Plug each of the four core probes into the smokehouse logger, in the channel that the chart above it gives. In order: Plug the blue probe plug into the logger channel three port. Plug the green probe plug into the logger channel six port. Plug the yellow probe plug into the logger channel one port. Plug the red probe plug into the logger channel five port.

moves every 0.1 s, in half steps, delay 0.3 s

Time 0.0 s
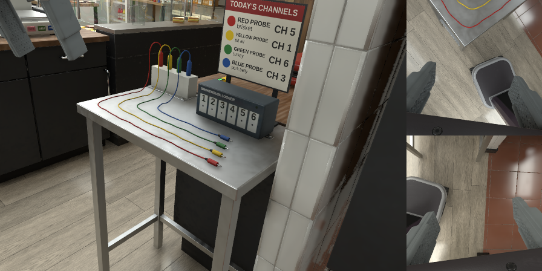C526 R451528358526594520587486454094e393426371 L387525495537593497505494400094e341426451

hold
B505500500
B518500500
B531500500
B537500500
R513502510 B532500500
B517500500
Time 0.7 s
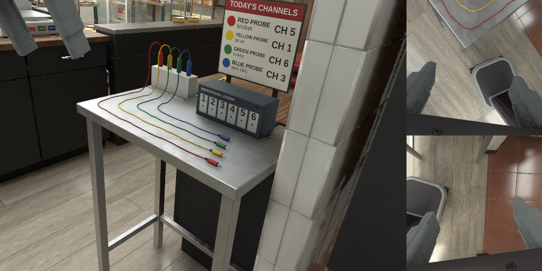C526 R453527359527594521587486454094e396426373 L389525496537593497505495400094e343426453

hold
hold
hold
hold
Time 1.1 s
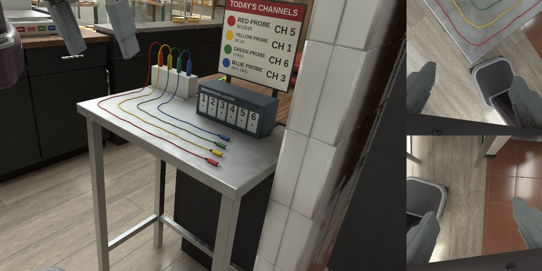C526 R466528369525595520588487454094e406426380 L403526505536593496505494400094e353426460

hold
hold
hold
hold
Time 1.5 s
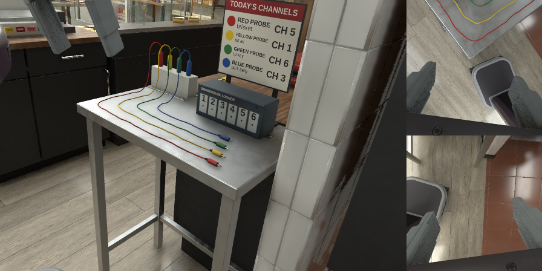C526 R462527366526594521587486454094e405426379 L398525502537593497505495400094e353426460

hold
hold
R500502500 L500502500
R502512501e500512500 L502512501e500512500
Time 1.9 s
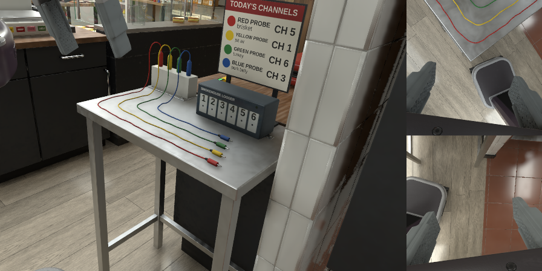C526 R463528367526594520588486454094e405426379 L400525503537593496505494400094e353426460

R501526503e500528500 L502528501e500528500
R499540502e500540500 L500540500e501540503
R500550500e506544496 L499550502e504544506
R501550498e506544496 L499550502e502546505
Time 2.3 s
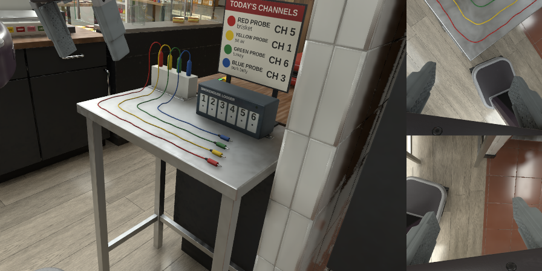C526 R463530366526594520587486454094e406427379 L399527503537593497505494400094e353427460

R500546500e503544499 L500548500e501544503
R500542500e500544500 L500542500e500542500
R500540500e497542501 L500540500e499542497
R497542501e497544501 L498542499e499544497
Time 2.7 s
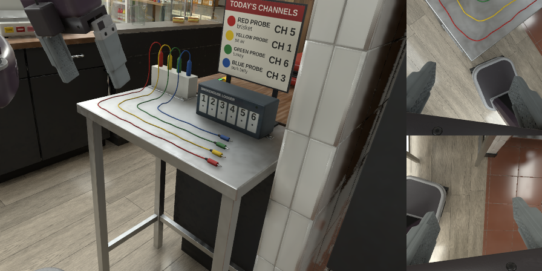C526 R463540366526594520588486454094e407436379 L399538503537593497505494400094e353436461

R497544501e500544500 L498544499e500544500
R500540500e500544500 L500540500e500544500
R500538500e499542502 L500540500e498542499
R500534500e494542504 L500534500e498542495
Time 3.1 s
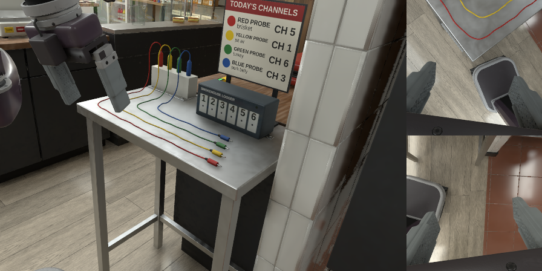C526 R463549367526594520588486454094e406445379 L399547503537593497505494400094e353445461

R500524500e491536505 L500522500e495536491
hold
hold
L499500502
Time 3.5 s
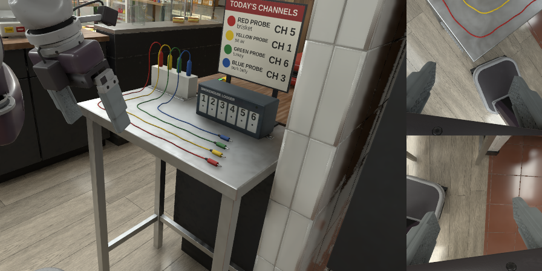C526 R463557367526594520587486454094e406454379 L399555503537593497505494400094e353454461

hold
hold
R501500507
R502502514503500499496
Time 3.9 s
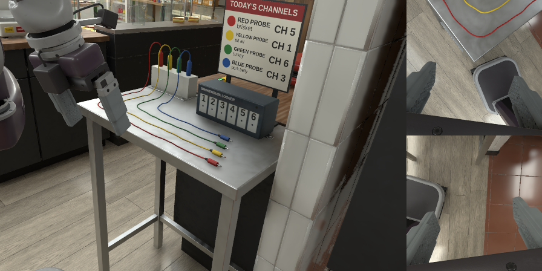C526 R463557366526594520587486454094e405456379 L399555503537593497505494400094e353456460

R504502526505500498500
R506504540507498499494
R509506559511498500500
R508508576514498502493
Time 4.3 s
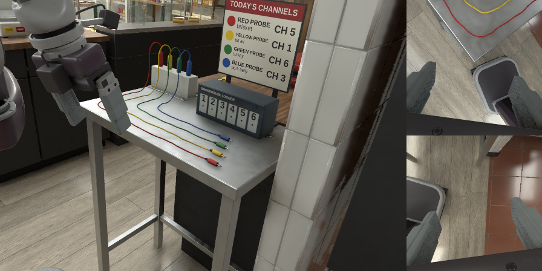C526 R463558368526594522587486453090e405456379 L399555503537593497505494400094e353456460

R507508588516498503500
R506510596518498504493
R507512599520500504500
R508514602519500506491
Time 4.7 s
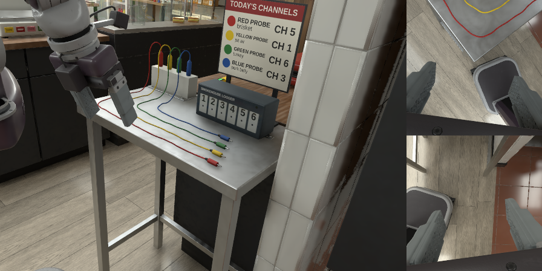C526 R465559382525592529588490454077e406456379 L399555503537593497505494400094e353456460

R510514601517502505500
R516514599515504505492
R522514595514508502500
R529516594513512499492
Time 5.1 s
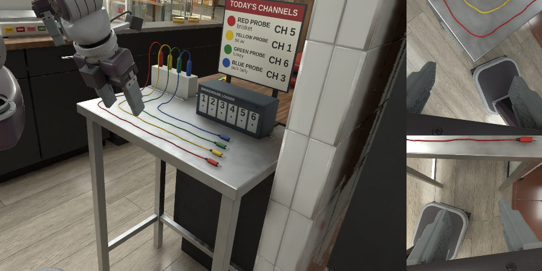C526 R467563402522589540588499453061e411457379 L399555503537593497505494400094e353456460

R537516590512516497500
R543514587511518496492
R550510579511522494500
R553508574512524492496
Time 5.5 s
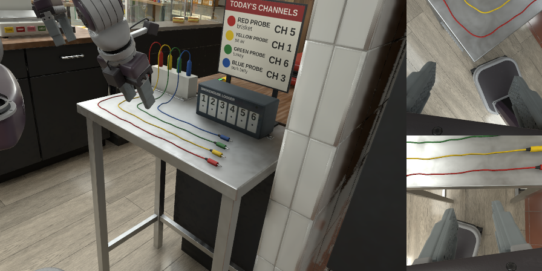C526 R472566422523586546585505448045e420460383 L399555503537593497505494400094e353456460

R554506565510526491500
R555502559511526490500
R555498555511526490500
R554498550513526490500
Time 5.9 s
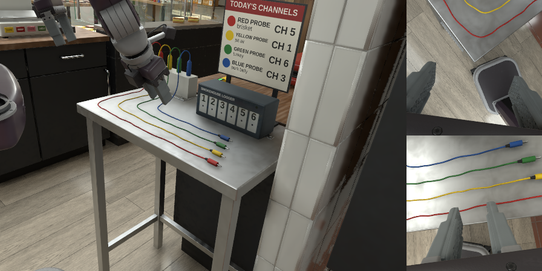C526 R483569439534581547576506435033e427466391 L399555503537593497505494400094e353456460

R553498543513526490500
R549498537511526490497
R536498527509522495497
R527498518506518496500e494540504 Le500498500
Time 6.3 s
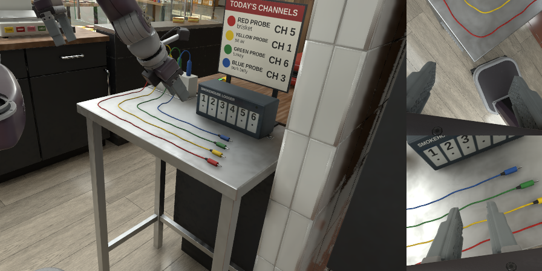C526 R495570450547575546563508423033e429475396 L399555503537593497505494400094e353456460

R525500513504516495500e499530506
R524500510504516495500e501528507 Le499502497
R523502512505518498500e504526511 Le500500500
R532510516505528498500e514532524 Le501496503
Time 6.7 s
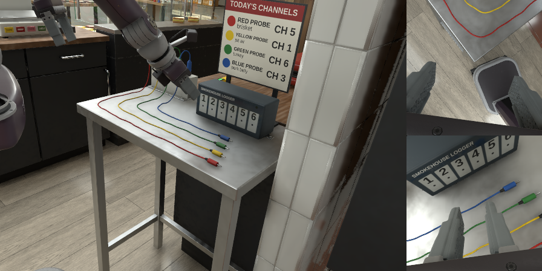C526 R502570456556571542551510415030e427486397 L399555503537593497505494400094e353456460

R542518519504540500500e528534541
R546524516504546502500
R543528510504550502500
R536528503502550501500
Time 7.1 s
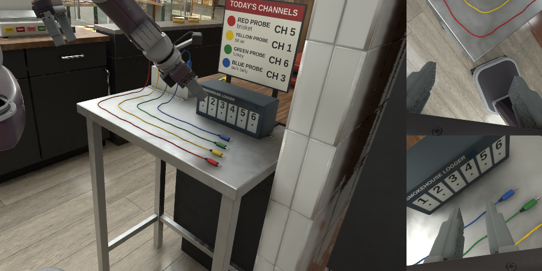C526 R509572459564569534536512407030e429492401 L399555503537593497505494400094e353456460

R528528497499550502500 L499498497
R518526493497548503500
R513526490495548502500
R506526487495546502500
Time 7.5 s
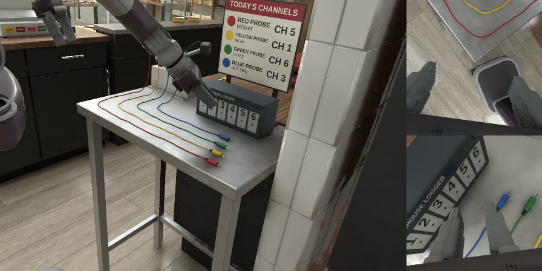C526 R518578461571570508497514401030e437501414 L400555503537593497505494400094e353456460

R499524487492544503500
R493520486492542503500
R490518487492538503500
R488514488492534503500
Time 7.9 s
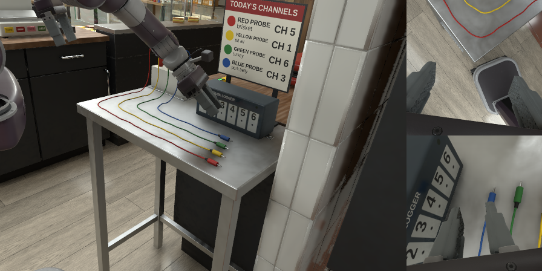C526 R520584459568572485468510406030e441507422 L400555503537593497505494400094e353456460

R487510490492530503500
R489508491493524501500
R490506493495518502500
R492502494497512503500
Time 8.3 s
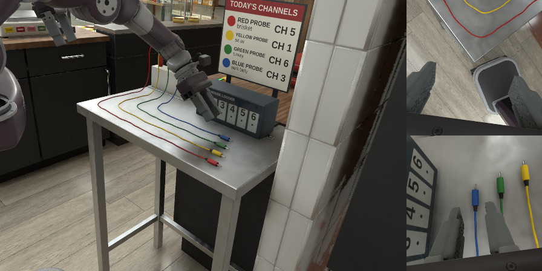C526 R518587457559572463443504418030e445515430 L400555503537593497505494400094e353456460

R493500495497506501500
hold
hold
hold
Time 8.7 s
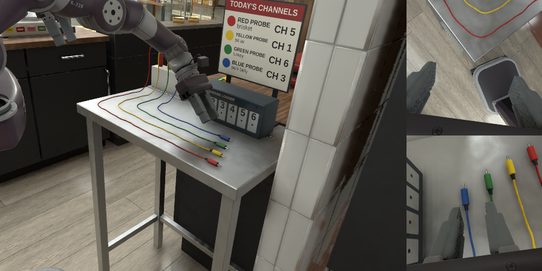C526 R516588456552571454434500425030e447520433 L400555503537593496505494400094e353456460

hold
R499500497500502500500
R499498497
hold
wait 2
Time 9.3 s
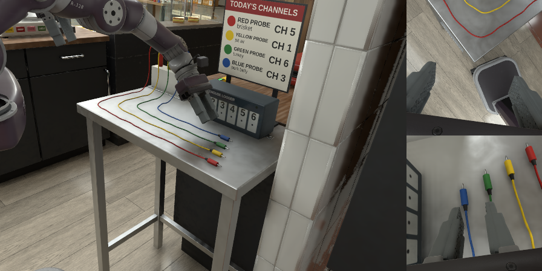C526 R516589456552571453433500426030e447521434 L400555503537593496505494400094e353456460

R506502496
R517510492500498500500
R530520487
R540526485500496500500
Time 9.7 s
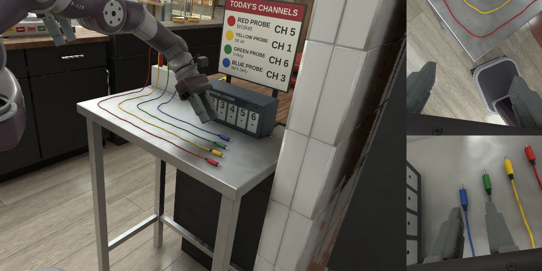C526 R516589456552571453433500426030e447521434 L400555503537593496505494400094e353456460

R540528485
R533530484
R523526488501498498500
R512520492
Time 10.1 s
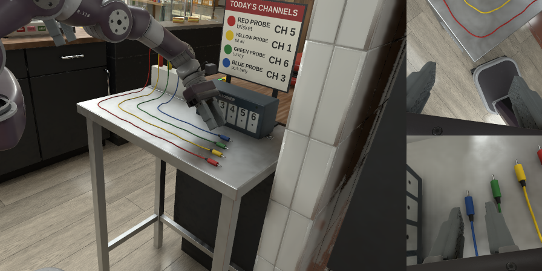C526 R523593453553571453434499425030e450525433 L400555503537593496505494400094e353456460

R504512495
R499506497
R498502499
hold
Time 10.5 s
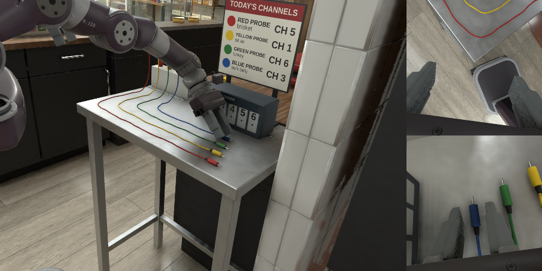C526 R528599451553571454435500424030e453530432 L400555503537593496505494400094e353456460

hold
R499502497500500500470
hold
hold
hold
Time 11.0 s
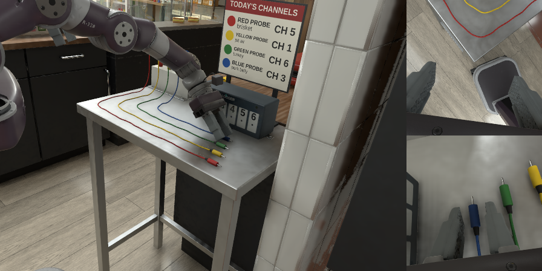C526 R528599451554571454435500424030e453531432 L399555503537593496505494400094e353456460

hold
hold
R497492497
R495482496499498502500
R496468498500490500500
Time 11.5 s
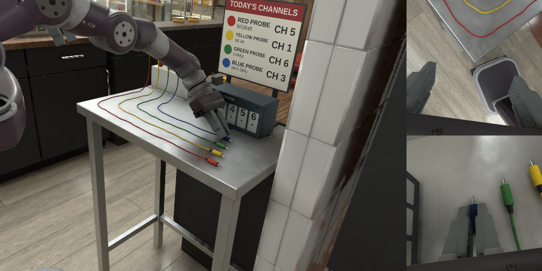C526 R528599452554570454435501424011e453531432 L399555503537593496505494400094e353456460

R493464501500478500500
R491468511500458500500
R489478519501440503500
R487486525501430503500
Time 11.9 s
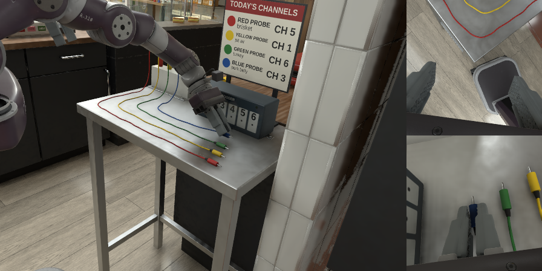C526 R527594452557571458441500419011e451524430 L400555503537593496505494400094e353456460

R486490527502424501500
R484492530502420501500
R483492530502420501500
R481490529502422501500
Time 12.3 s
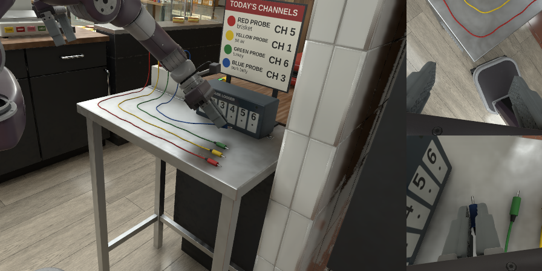C526 R525591456569571485479500402011e446514424 L399555503537593496505494400094e353456460

R478490530502420501500
R479492528502424501500
R480494526502430501500
R491498525502446501500
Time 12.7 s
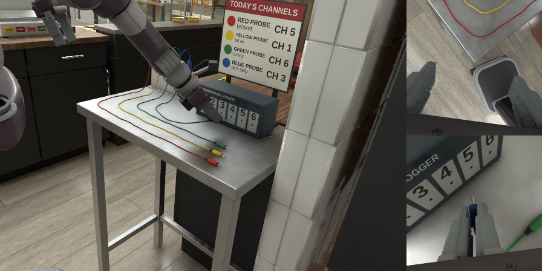C526 R521589463566571525535500407011e442507414 L400555503537593496505494400094e353456460

R501502522502466501500
R507504518501484498500
R508504512501494498500
R506500507
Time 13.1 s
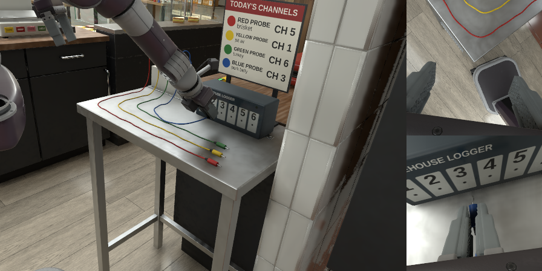C526 R518589468548571551573500431011e445506408 L400555503537593496505494400094e353456460

hold
hold
hold
R500498500
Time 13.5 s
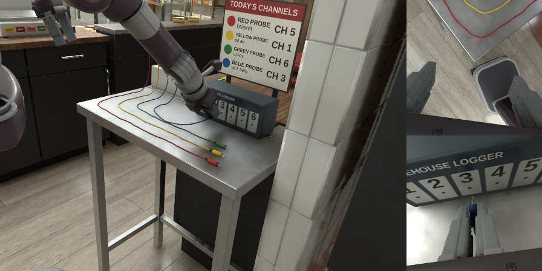C526 R519590471546571553576500435011e448507409 L400555503537593496505494400094e353456460

R503498503
R503498508
R506498511
R508498512
R510498511
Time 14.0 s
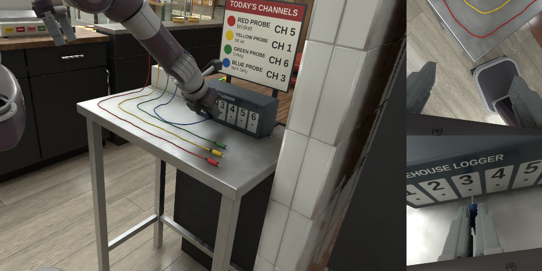C526 R520590471546571553576500435011e448508409 L400555503537593496505494400094e353456460

R509498510
R506498507
R505498504
hold
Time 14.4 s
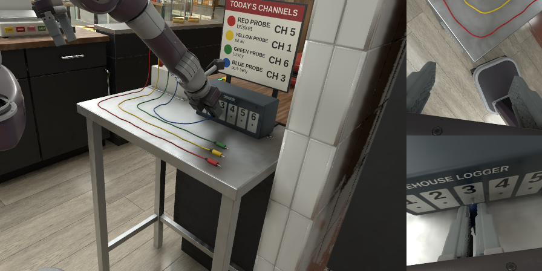C526 R522590474546571553576500435011e450508411 L400555503537593497505494400094e353456460

hold
hold
R508498508
R515496515
R519496521
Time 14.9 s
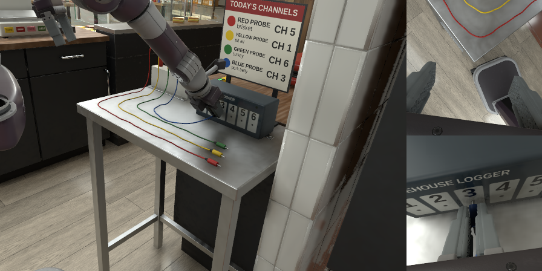C526 R522590475546571553576500435011e451508412 L400555503537593497505494400094e353456460

R521496522
R518496519
hold
R510496511
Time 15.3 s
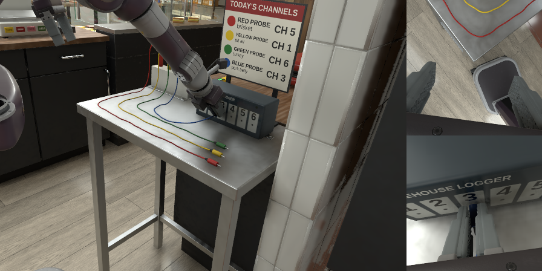C526 R523590476545572553576500435011e453507414 L399555503537593497505495400094e353456460

R505496504
R500498500
R497498497
R497498497
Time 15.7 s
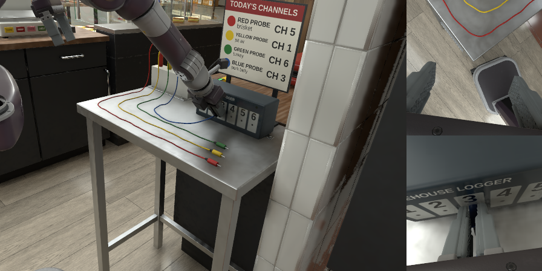C526 R523591476545572552576500435011e454507415 L399555503537593497505495400094e353456460

hold
hold
hold
R497498497500500500516
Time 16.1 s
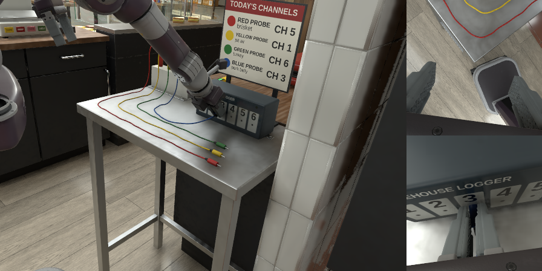C526 R523591476546571553576500435011e452508413 L400555503537593496505494400094e353456460

hold
hold
hold
R499498497
R495494496
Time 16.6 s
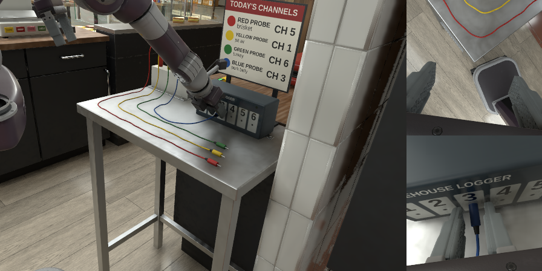C526 R523591476546571553576500435027e452508413 L400555503537593496505494400094e353456460

R492488492
R488476484500502500500
R484468476500508500500
R483470469500524500500
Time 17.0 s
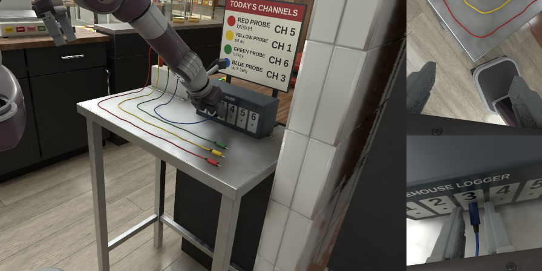C526 R523590475546571553576500435027e451508413 L400555503537593496505494400094e353456460

R487478464500540500500
R494488458500560500500
R500498456500574500503
R498502455498582499500
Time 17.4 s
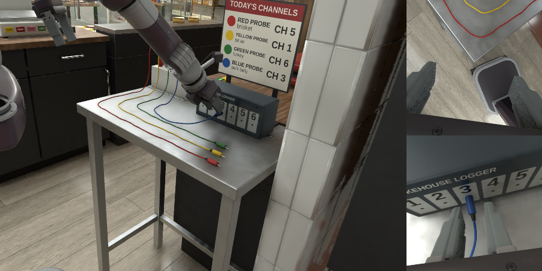C526 R520585470552571548568500426027e447503410 L400555503537593496505494400094e353456460

R497504453497584501500
R495502452497582501500e499518543 Le500498500
R491504450498582499500
R489504451498582499500
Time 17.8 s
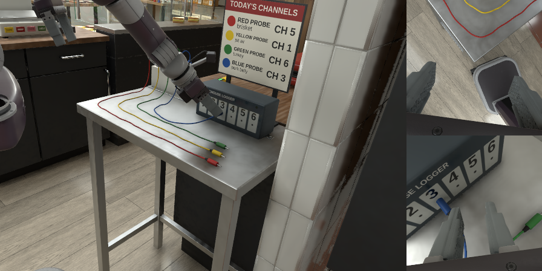C526 R520584461569571516522500402030e441501413 L400555503537593497505494400094e353456460

R487504455498580499500
R486508463500570500500
R487514470500556500500
R491514481498534499500
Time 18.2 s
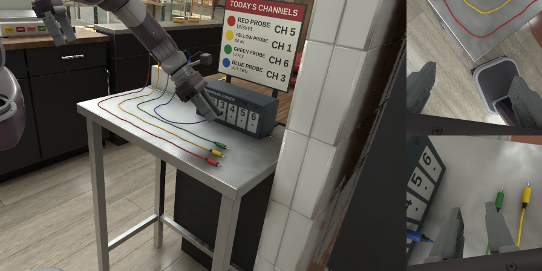C526 R519585451566571475464500407030e442505422 L400555503537593497505494400094e353456460

R496512489498514499500
R500506496500504500500
hold
hold
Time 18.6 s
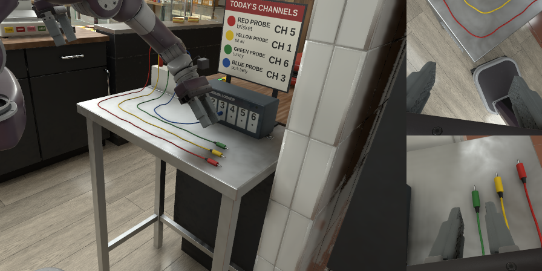C526 R517588446554571454435500424030e446512428 L400555503537593497505494400094e353456460

hold
R502504495
R509510489
R517520481
R524528476
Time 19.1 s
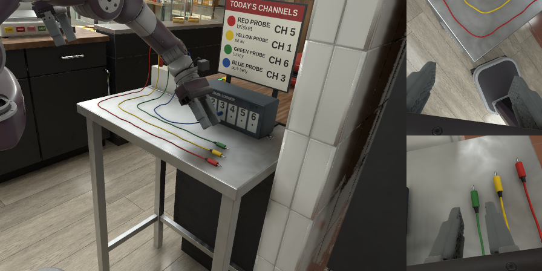C526 R517589446553571454435500424030e447513428 L400555503537593496505494400094e353456460

R526532476
R522530479
R514524484
R507518490
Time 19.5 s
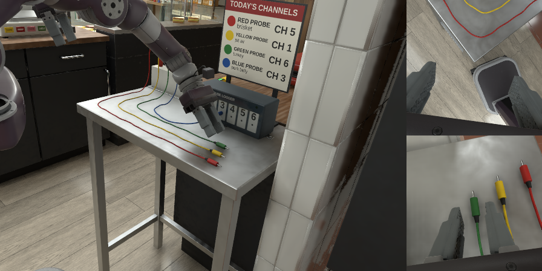C526 R521594442553571454435500424030e449516427 L400555503537593496505494400094e353456460

R502512496
R501506498
hold
hold
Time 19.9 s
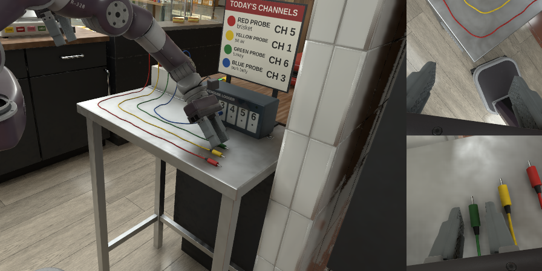C526 R524599440553571454435500424030e452520426 L400555503537593496505494400094e353456460

R498502499500500500470
hold
hold
hold
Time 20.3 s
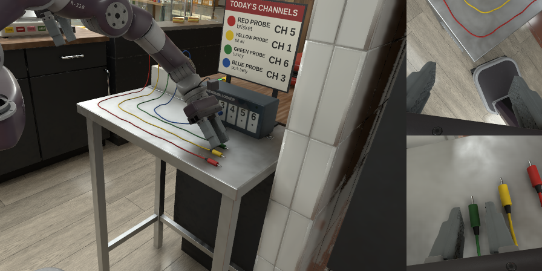C526 R524599440554571454435500424027e452521427 L399555503537593496505494400094e353456460

hold
hold
R497494497
R498484495499498502500
R502470496499492502500
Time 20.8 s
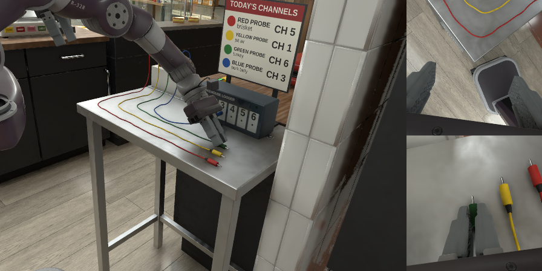C526 R524599440554571454435500424010e452521427 L400555503537593496505494400094e353456460

R503464499500482500500
R512466503502464501500
R520474509502446501500
R527480512502434501500
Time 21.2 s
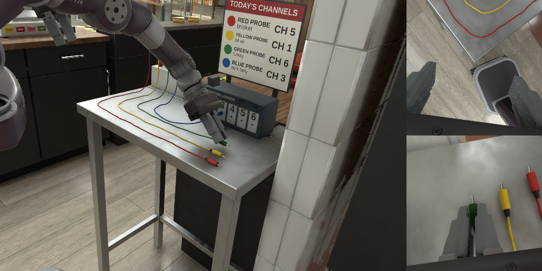C526 R524595439555571456438499422010e451518426 L400555503537593496505494400094e353456460

R528484517501426498500
R526486516502424501500
R523486517502424501500
R523486517502424501500
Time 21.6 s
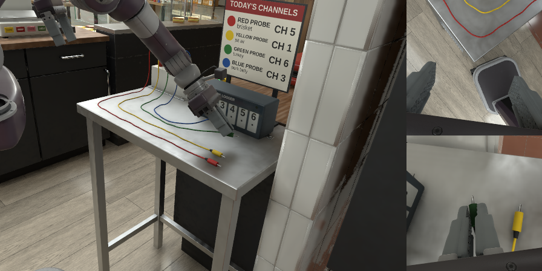C526 R530590442569571486481500402010e448507416 L400555503537593496505494400094e353456460

R521486518503422499500
R519486517503424499500
R518488514502428501500
R516494514502438501500
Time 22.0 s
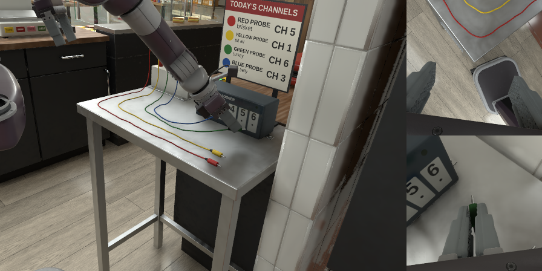C526 R534588446567571520528500404010e449504408 L400555503537593496505494400094e353456460

R514502513502452501500
R516512514501472498500
R513518515501488498500
R508516512
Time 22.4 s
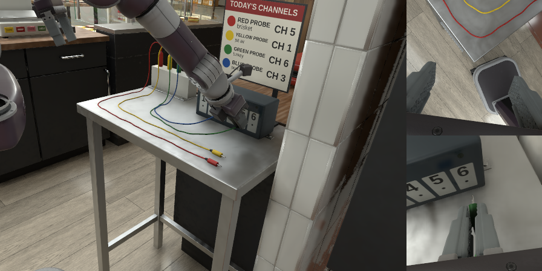C526 R537587449550572549570500428010e456504401 L400555503537593496505494400094e353456460

R506508507
hold
R500500500
hold
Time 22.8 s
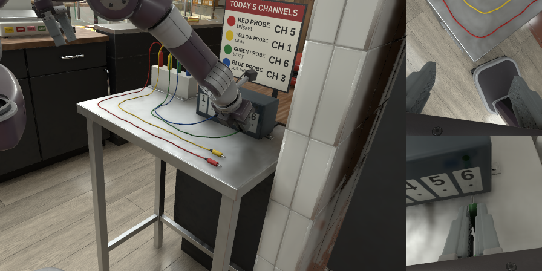C526 R540590452546571553576500435010e461509401 L400555503537593497505494400094e353456460

hold
R499498502
R503498503
R507496510
R510496513
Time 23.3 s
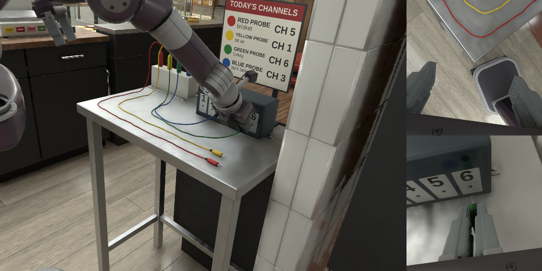C526 R540591452546571553576500435010e462510401 L400555503537593497505494400094e353456460

R510496513
R510496513
R507496510
R506498507
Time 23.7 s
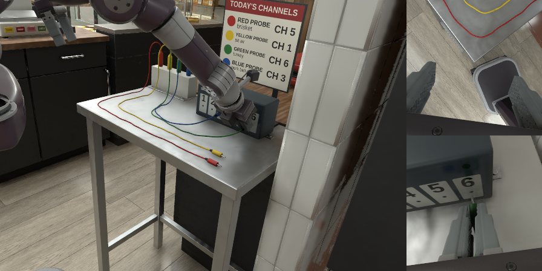C526 R542591454546571553576500435010e463510402 L400555503537593497505494400094e353456460

hold
hold
hold
R510496513
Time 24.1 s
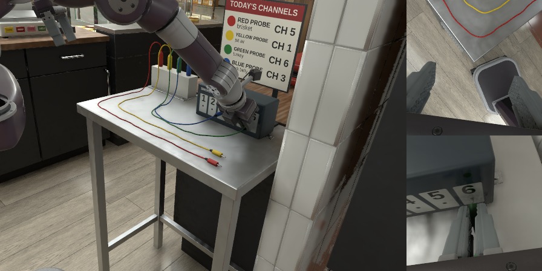C526 R543591455546572553576500435010e465511404 L399555503537593497505494400094e353456460

R517494521
R518494523
R521492527
R518494523
hold
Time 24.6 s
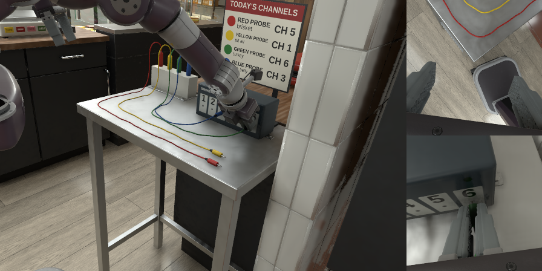C526 R544591456545572552576500435010e466511405 L399555503537593497505494400094e353456460

R510494511
R505496504
R498496499
R495496496
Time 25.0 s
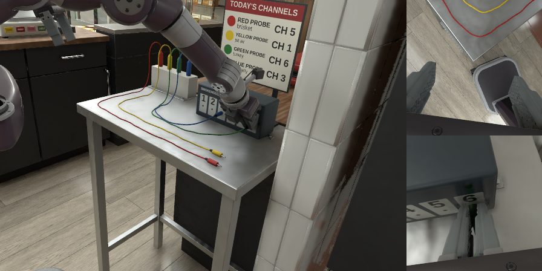C526 R545591457545573552576500435010e467511406 L399555502537593497505495400094e353456460

hold
hold
hold
R495498498500498500517
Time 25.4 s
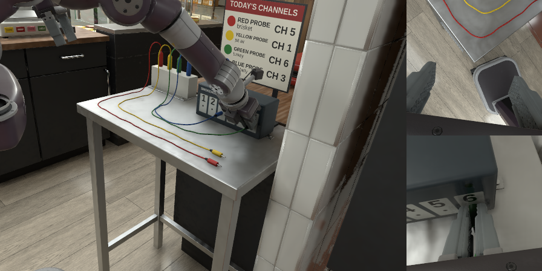C526 R545591457546571553576500435010e465511405 L400555503537593496505494400094e353456460

hold
hold
hold
R498496499
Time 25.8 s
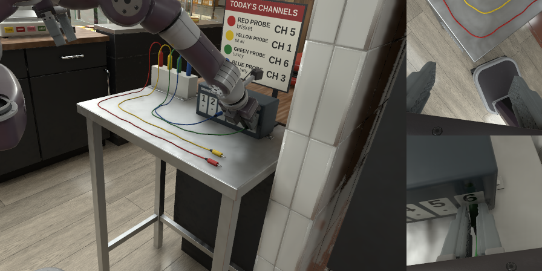C526 R544591457546571553576500435027e465511404 L400555503537593497505494400094e353456460

R497494497
R493484490
R486474483500502500500
R478468480500510500500
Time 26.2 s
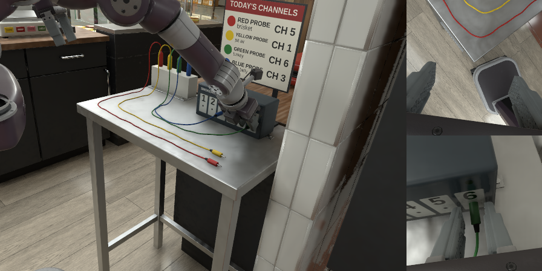C526 R544590457545571553576500435027e465511404 L400555503537593497505494400094e353456460

R474472475500522500500
R468480473500538500500
R465490471500554500500
R462498472499566502500
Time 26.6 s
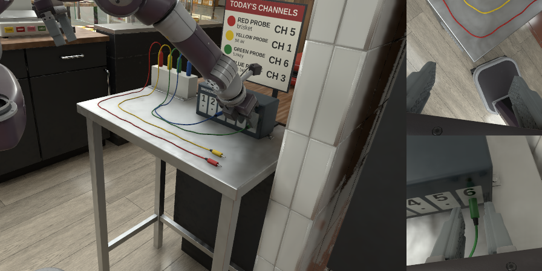C526 R542586454547571552574500433027e462506403 L400555503537593497505494400094e353456460

R459504469497572501500
R457504468497574501503
R457504468499576502500
R455502469499576502500
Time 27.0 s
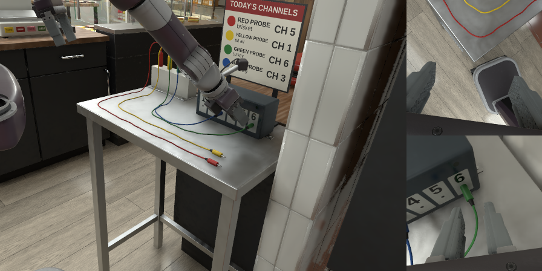C526 R535584448562571533546501411027e451501404 L400555503537593497505494400094e353456460

R453502468497576501500
R450504469497574501500
R449504471497574501500
R453506473499566502500
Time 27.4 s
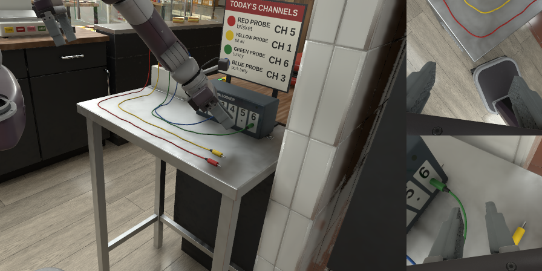C526 R527585442570572497494501400030e445499411 L400555503537593497505494400094e353456460

R463512479499552502500
R475514487499534502500
R486512492498518499500
R495508496
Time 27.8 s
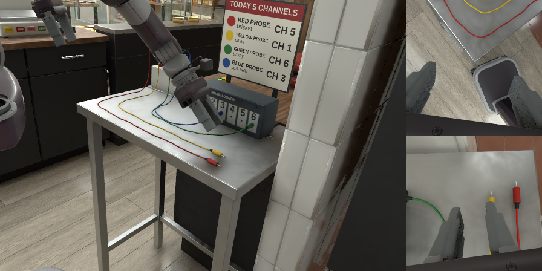C526 R517586436559572463447500415030e445502420 L400555503537593497505494400094e353456460

hold
hold
hold
R502504495
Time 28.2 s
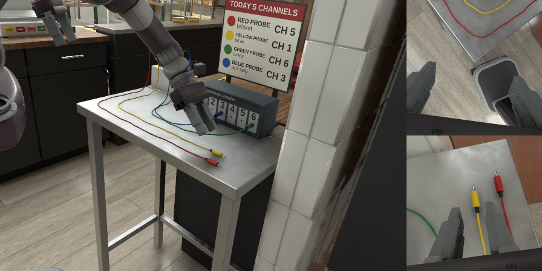C526 R514588435552572454434500425030e446505423 L400555503537593497505494400094e353456460

R509510489
R517520481502498501500
R522528475
R522532475500498500500
R520530478
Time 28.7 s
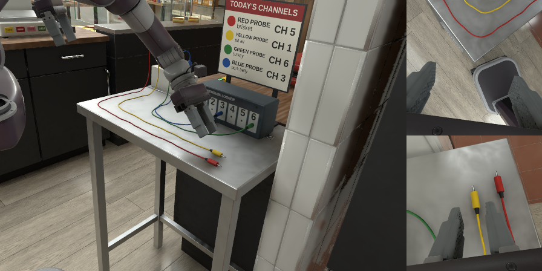C526 R515590434552572454434500425030e447506423 L399555503537593496505494400094e353456460

R513526486
R506520492
R502510496
R499504497
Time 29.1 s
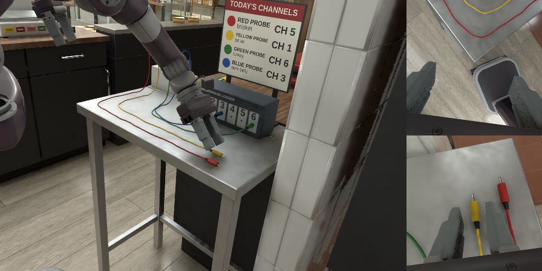C526 R520596429552572454434500424030e450510421 L400555503537593496505494400094e353456460

R499502497
hold
hold
R499502497500500500470
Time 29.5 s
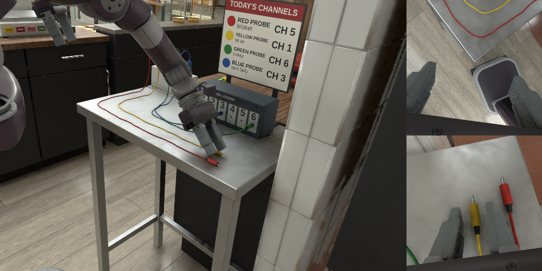C526 R521599428552572455434500424030e452512421 L399555503537593496505494400094e353456460

hold
hold
R497502497499500502500
hold
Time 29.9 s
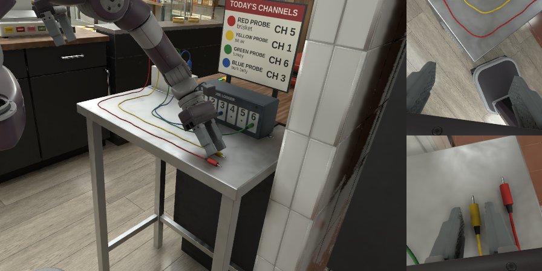C526 R521599428553572455435501424014e451513421 L399555503537593496505494400094e353456460

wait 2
R495494496
R495484496499498502500
R494470504500492500500
R491462516500482500500
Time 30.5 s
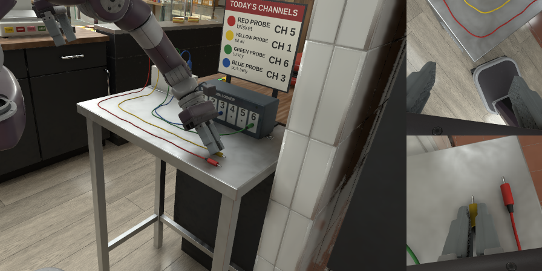C526 R521599428553572455435500424011e452513421 L400555503537593496505494400094e353456460

R485466539500464500500
R482474562500446500500
R478480575502434501500
R474484583502426501500
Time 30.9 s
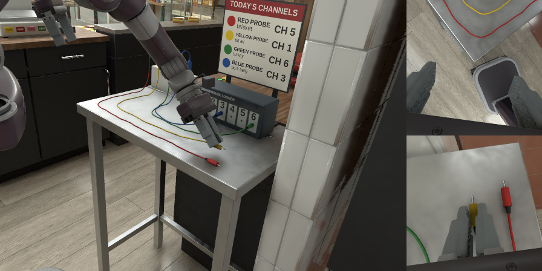C526 R519593431557572460443500418011e449508420 L400555503537593496505494400094e353456460

R470486587502424501500
R468486588502424501500
R468486588502424501500
R466488588502422501500
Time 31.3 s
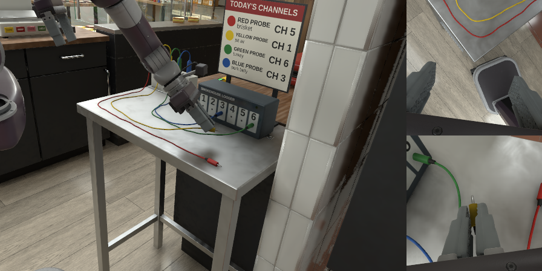C526 R515590447569572491488499401011e441501417 L400555503537593496505494400094e353456460

R465486585502422501500
R464488582502426501500
R473494571502438501500
R483502558502452501500
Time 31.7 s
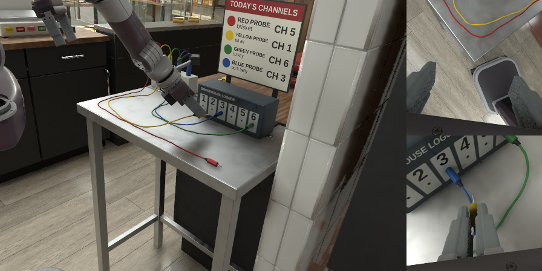C526 R508587466563572528541499409011e437499414 L400555503537593496505494400094e353456460

R496512540502472501500
R505520524502488501500
R507516514502496501500
R506510507
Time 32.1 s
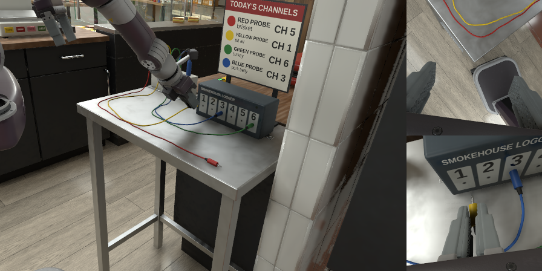C526 R503587480547572550574499433011e437502412 L400555503537593496505494400094e353456460

hold
hold
hold
hold
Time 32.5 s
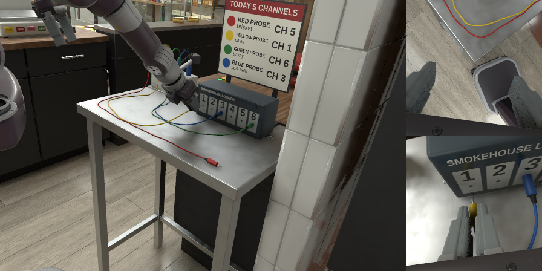C526 R504591483545572552576500435011e440506414 L400555503537593496505494400094e353456460

R502498501
R505498504
R508498508
R510498511
R511498514
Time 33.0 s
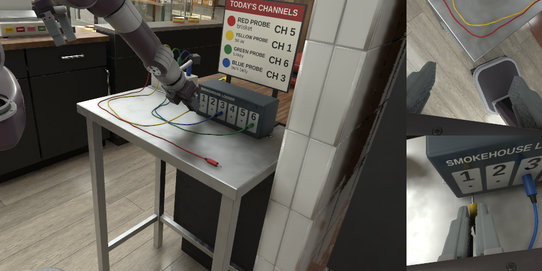C526 R504591483545572552576500435011e440507414 L400555503537593496505494400094e353456460

R510498513
R507498510
R506496507
R507496505
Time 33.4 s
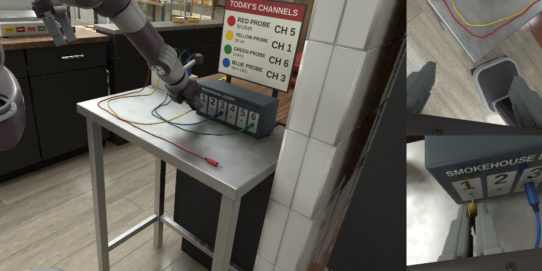C526 R507591486545572552576500435011e442507417 L400555503537593497505494400094e353456460

hold
hold
hold
R510496511
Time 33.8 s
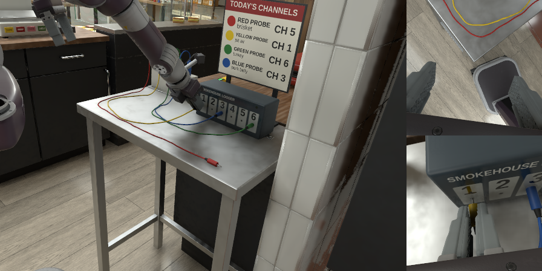C526 R507591486544573552576500435011e444506418 L399555503537593497505494400094e353456460

R516494518
R519494521
R524494526
R524494526
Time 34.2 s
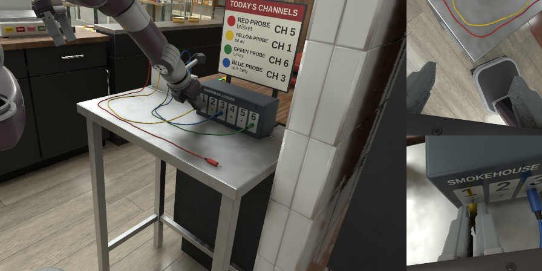C526 R508591487544573552576500435011e444506419 L399555503537593497505494400094e353456460

R518494519
R512494512
R505494504
R500496500
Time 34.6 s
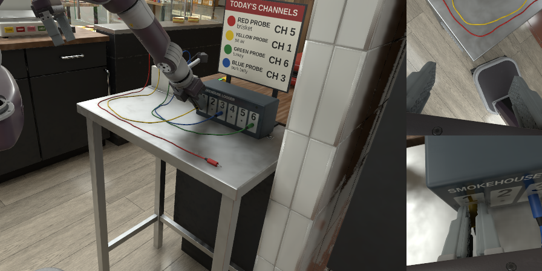C526 R509591488544574551576500435011e447505422 L399555503537593497505495400094e353456460

R497496497
R497496497
hold
R497496497
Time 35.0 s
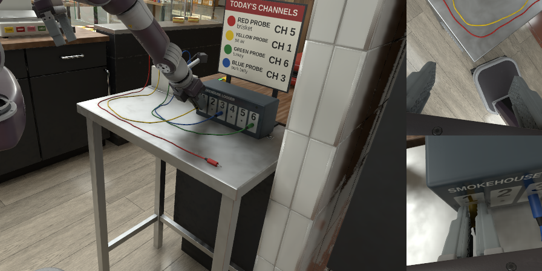C526 R509591488544573552576500435011e445506420 L400555503537593496505494400094e353456460

hold
R497496497500500500516
hold
hold
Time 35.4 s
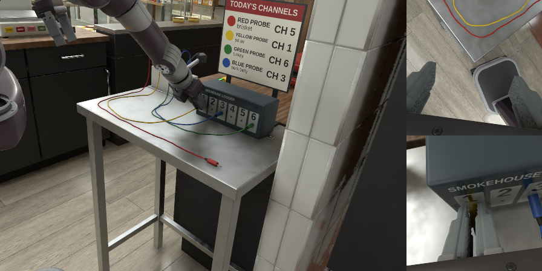C526 R509591488545573552576500435011e444507419 L400555503537593496505494400094e353456460

hold
R499498497
R497494497
R493488490
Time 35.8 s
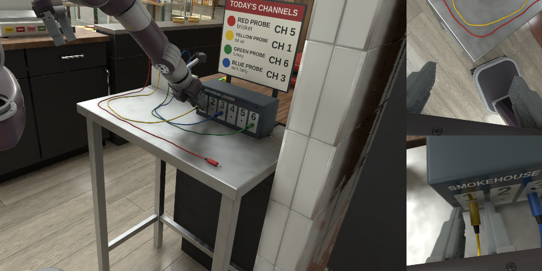C526 R508590488545573552576500435027e444506419 L399555503537593497505494400094e353456460

R488476482501502498500
R485470469500508500500
R487470450500524500500
R496478430500542500500
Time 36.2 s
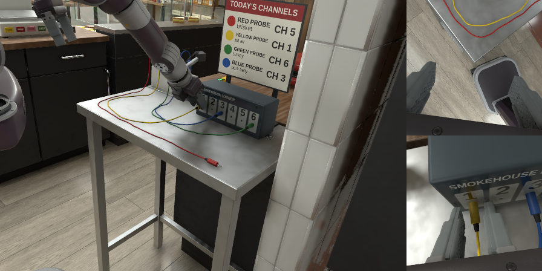C526 R508589487545573552576500435027e444505419 L400555503537593496505494400094e353456460

R506490411500560500500
R513498396500572500503
R514502388497580501500
R513504386497582501500
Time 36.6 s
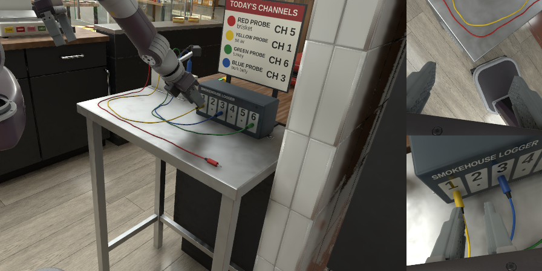C526 R506584475555572542560500420027e438498414 L399555503537593496505494400094e353456460

R509506386496584500500
R507504385496584498500e509506508
R504504386498582499500
R503504390498580499500
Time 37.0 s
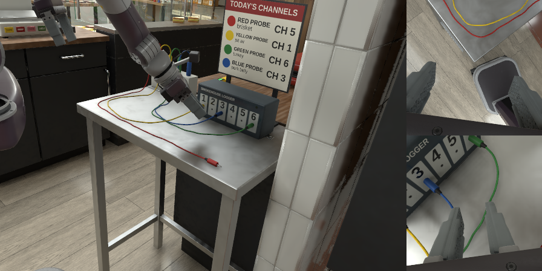C526 R509584453569572507508501400030e437494414 L400555503537593496505494400094e353456460

R502508407497570501500
R500514426497556501500
R500514456498534499500
R498512479498516499500
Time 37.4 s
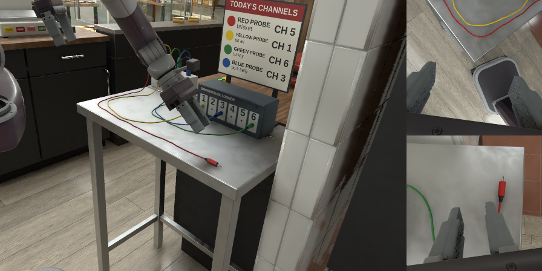C526 R510586431561572468453501412030e440495415 L399555503537593496505494400094e353456459

hold
R497500497
hold
hold
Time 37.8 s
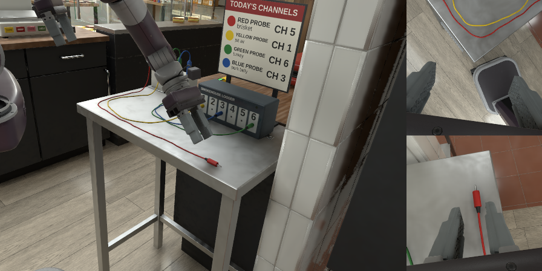C526 R510589423553572456436500423030e444498416 L400555503537593496505494400094e353456459

R503504493
R507512488
R517522481
R524528476
R524532476500502500500
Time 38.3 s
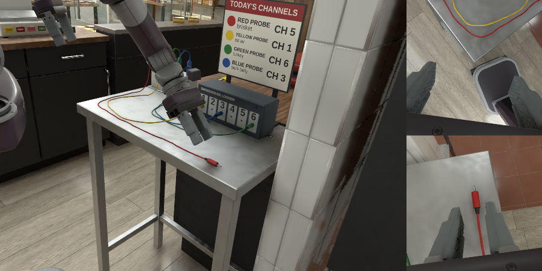C526 R511589422553572455436500423030e444499416 L400555503537593496505494400094e353456459

R519530478
R513524486
R506518492
R502510496
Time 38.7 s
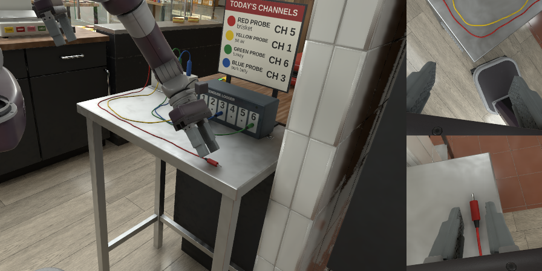C526 R516596418552572454435499424030e449503416 L400555503537593496505494400094e353456459

R499506497
hold
hold
hold
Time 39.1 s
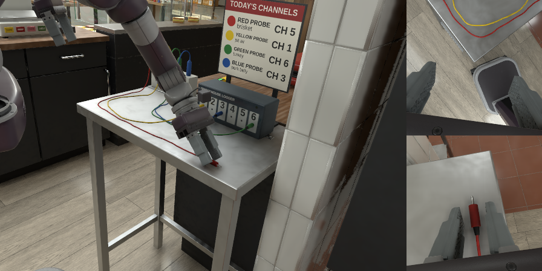C526 R517599416552572455435499424030e451506415 L399555503537593497505494400094e353456459

R498502499502500501470
hold
hold
hold
hold
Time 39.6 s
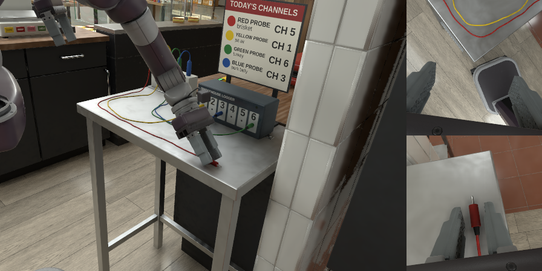C526 R517599417553572455435500424013e451506415 L400555503537593496505494400094e353456459

hold
R496494494
R495484496499498502500
R499470502500492500500
R503462512500482500500
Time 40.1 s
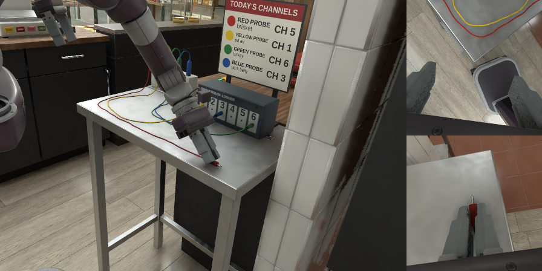C526 R517599417553572455435500424010e451506415 L400555503537593496505494400094e353456459

R511466529500464500500
R521474546500446500500
R525482557500432500500
R527486562502426501500
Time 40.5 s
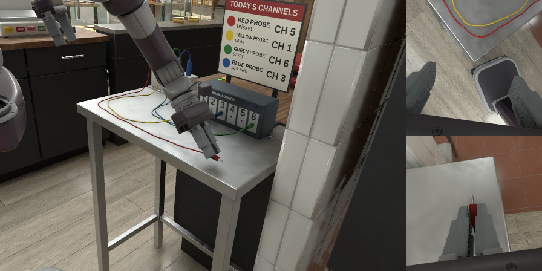C526 R517594417555573459440500420010e449502414 L400555503537593496505494400094e352456459

R526486566503424499500
R523486567503424499500
R520486568502424501500
R518486567502422501500
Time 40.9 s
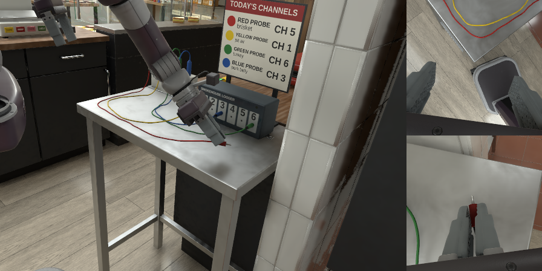C526 R523590430568573491488499401010e445498408 L400555503537593496505494400094e353456459

R517486565504422502500
R516486562504426502500
R513494554503438499500
R513502545503452499500
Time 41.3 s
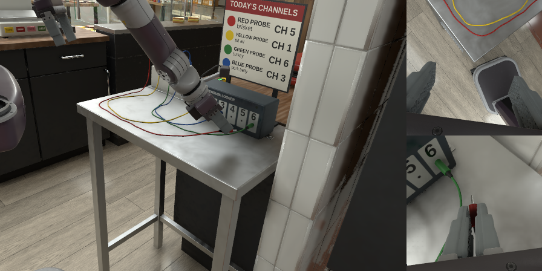C526 R527588443565573523535499406010e446500404 L400555503537593496505494400094e353456459

R514512532503472499500
R513518521501488498500
R510516513
R506510507
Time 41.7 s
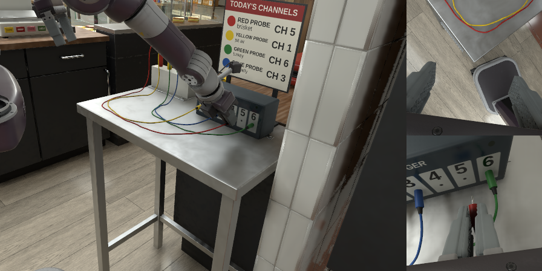C526 R530587454547573549572500431010e451508401 L400555503537593497505494400094e353456459

hold
hold
hold
R498498499
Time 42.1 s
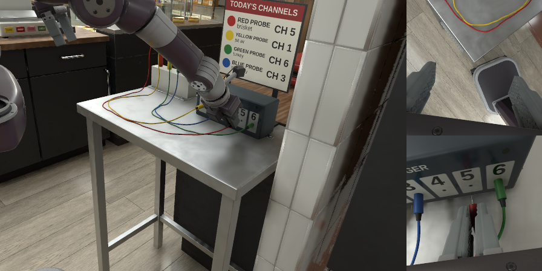C526 R533591458545573552576500435010e454513403 L400555503537593497505494400094e352456459

hold
R497498501
hold
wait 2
R500496500
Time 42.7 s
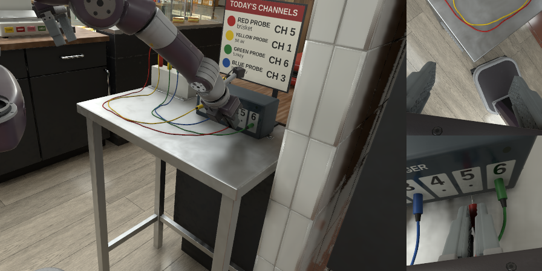C526 R533591458545572552576500435010e454513403 L400555503537593496505494400094e352456459

R503496503502500501500
R508496508
R510496511
R511498514
R510498513
R509496510
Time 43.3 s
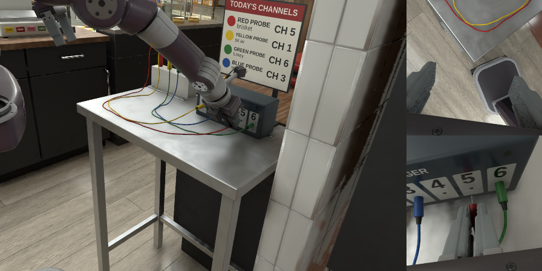C526 R534591459545572553576500435010e455513403 L400555503537593497505494400094e352456459

R506498507
hold
hold
hold
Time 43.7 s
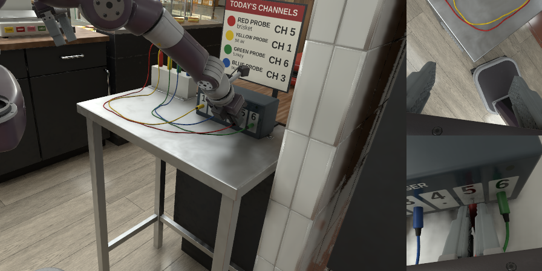C526 R536591462545572552576500435010e457514405 L400555503537593497505494400094e353456459

R508496508
R514496517
R517496521
R519496521
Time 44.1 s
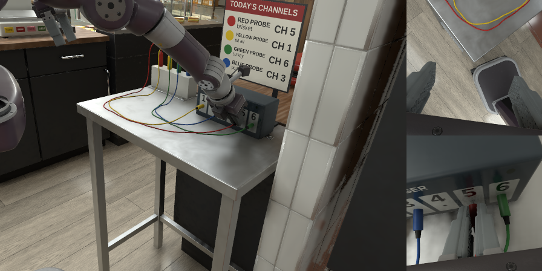C526 R537591462545572552576500435010e458514406 L400555503537593497505494400094e353456459

hold
hold
R510496511
R505496504
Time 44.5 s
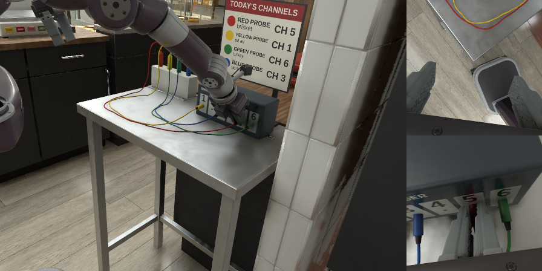C526 R538591463544574552576501435010e460514407 L399555502537593497505495400094e353456459

R500498500
R497498497
R497498497
hold
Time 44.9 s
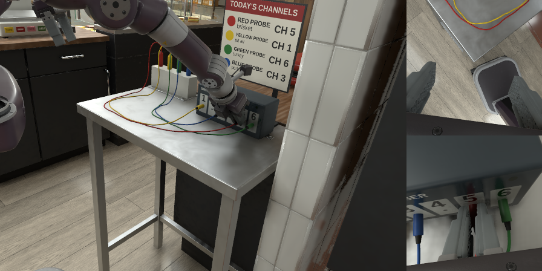C526 R538591463544573552576500435011e459514407 L400555503537593497505494400094e353456459

hold
hold
R497498497500500500517
hold
hold
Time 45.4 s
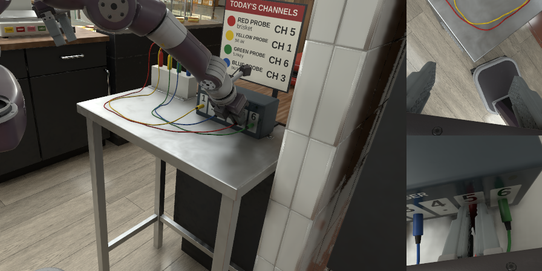C526 R538591463545572553576500435010e458514406 L400555503537593496505494400094e353456459

hold
R498498499
R496496498
R495490496
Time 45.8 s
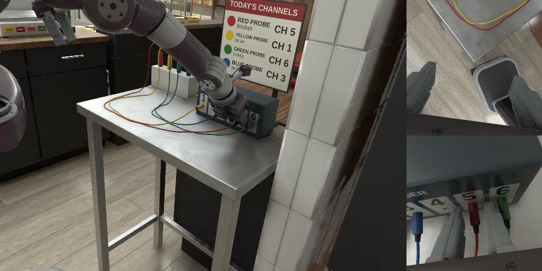C526 R537591463545572553576500435027e458514406 L400555503537593497505494400094e352456459

R490482489
R484470482500500500503
R477458477
R470446474500500500509
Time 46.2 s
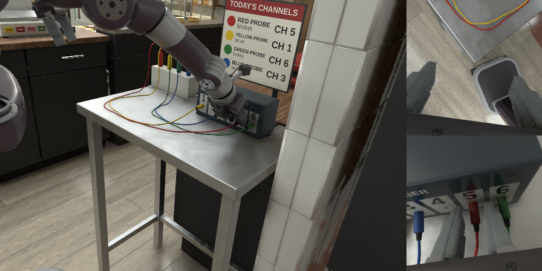C526 R537590462545572552576500435027e458514406 L400555503537593496505494400094e352456459

R462436472
R457430473500500500507
R457430474
R461434479
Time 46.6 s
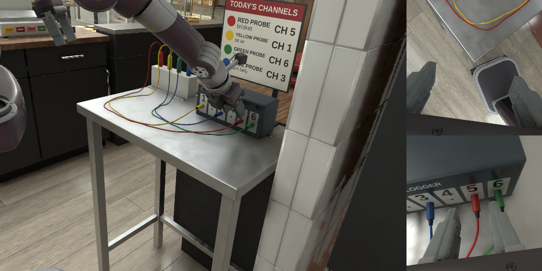C526 R532581457545572553576500435038e453506402 L400555503537593496505494400094e352456459

R471450483
R481468489499498502500
R490484493
R496494498499500502503
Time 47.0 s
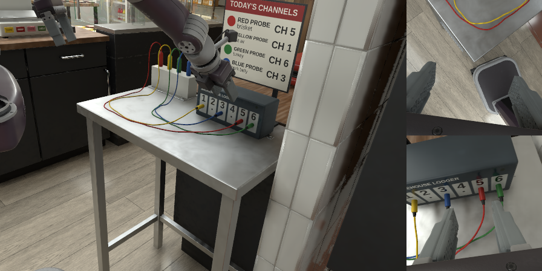C526 R524567453546572553576500434045e444494397 L400555503537593496505494400094e353456459

hold
R498498499500500500500
hold
hold
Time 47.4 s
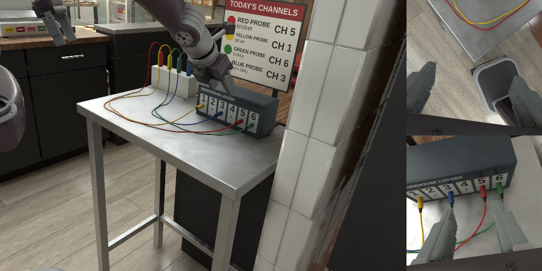C526 R522564452545573552576500435048e441490396 L400555503537593496505494400094e353456459

hold
hold
hold
hold
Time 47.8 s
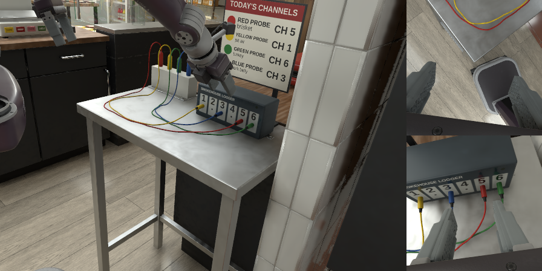C526 R522564452545572552576500435048e441490396 L400555503537593496505494400094e353456459

hold
hold
hold
hold
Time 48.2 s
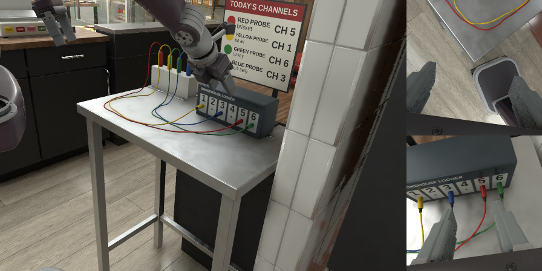C526 R522564452545572552576500435048e441490396 L400555503537593496505494400094e353456459

hold
hold
hold
hold
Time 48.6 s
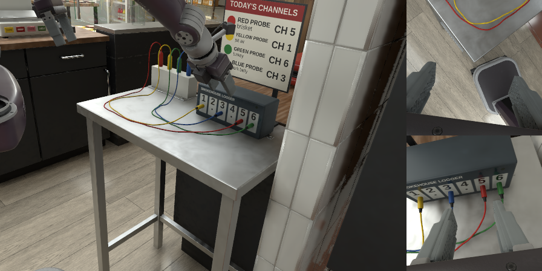C526 R522564452545572552576500435048e441490396 L400555503537593496505494400094e353456459

done
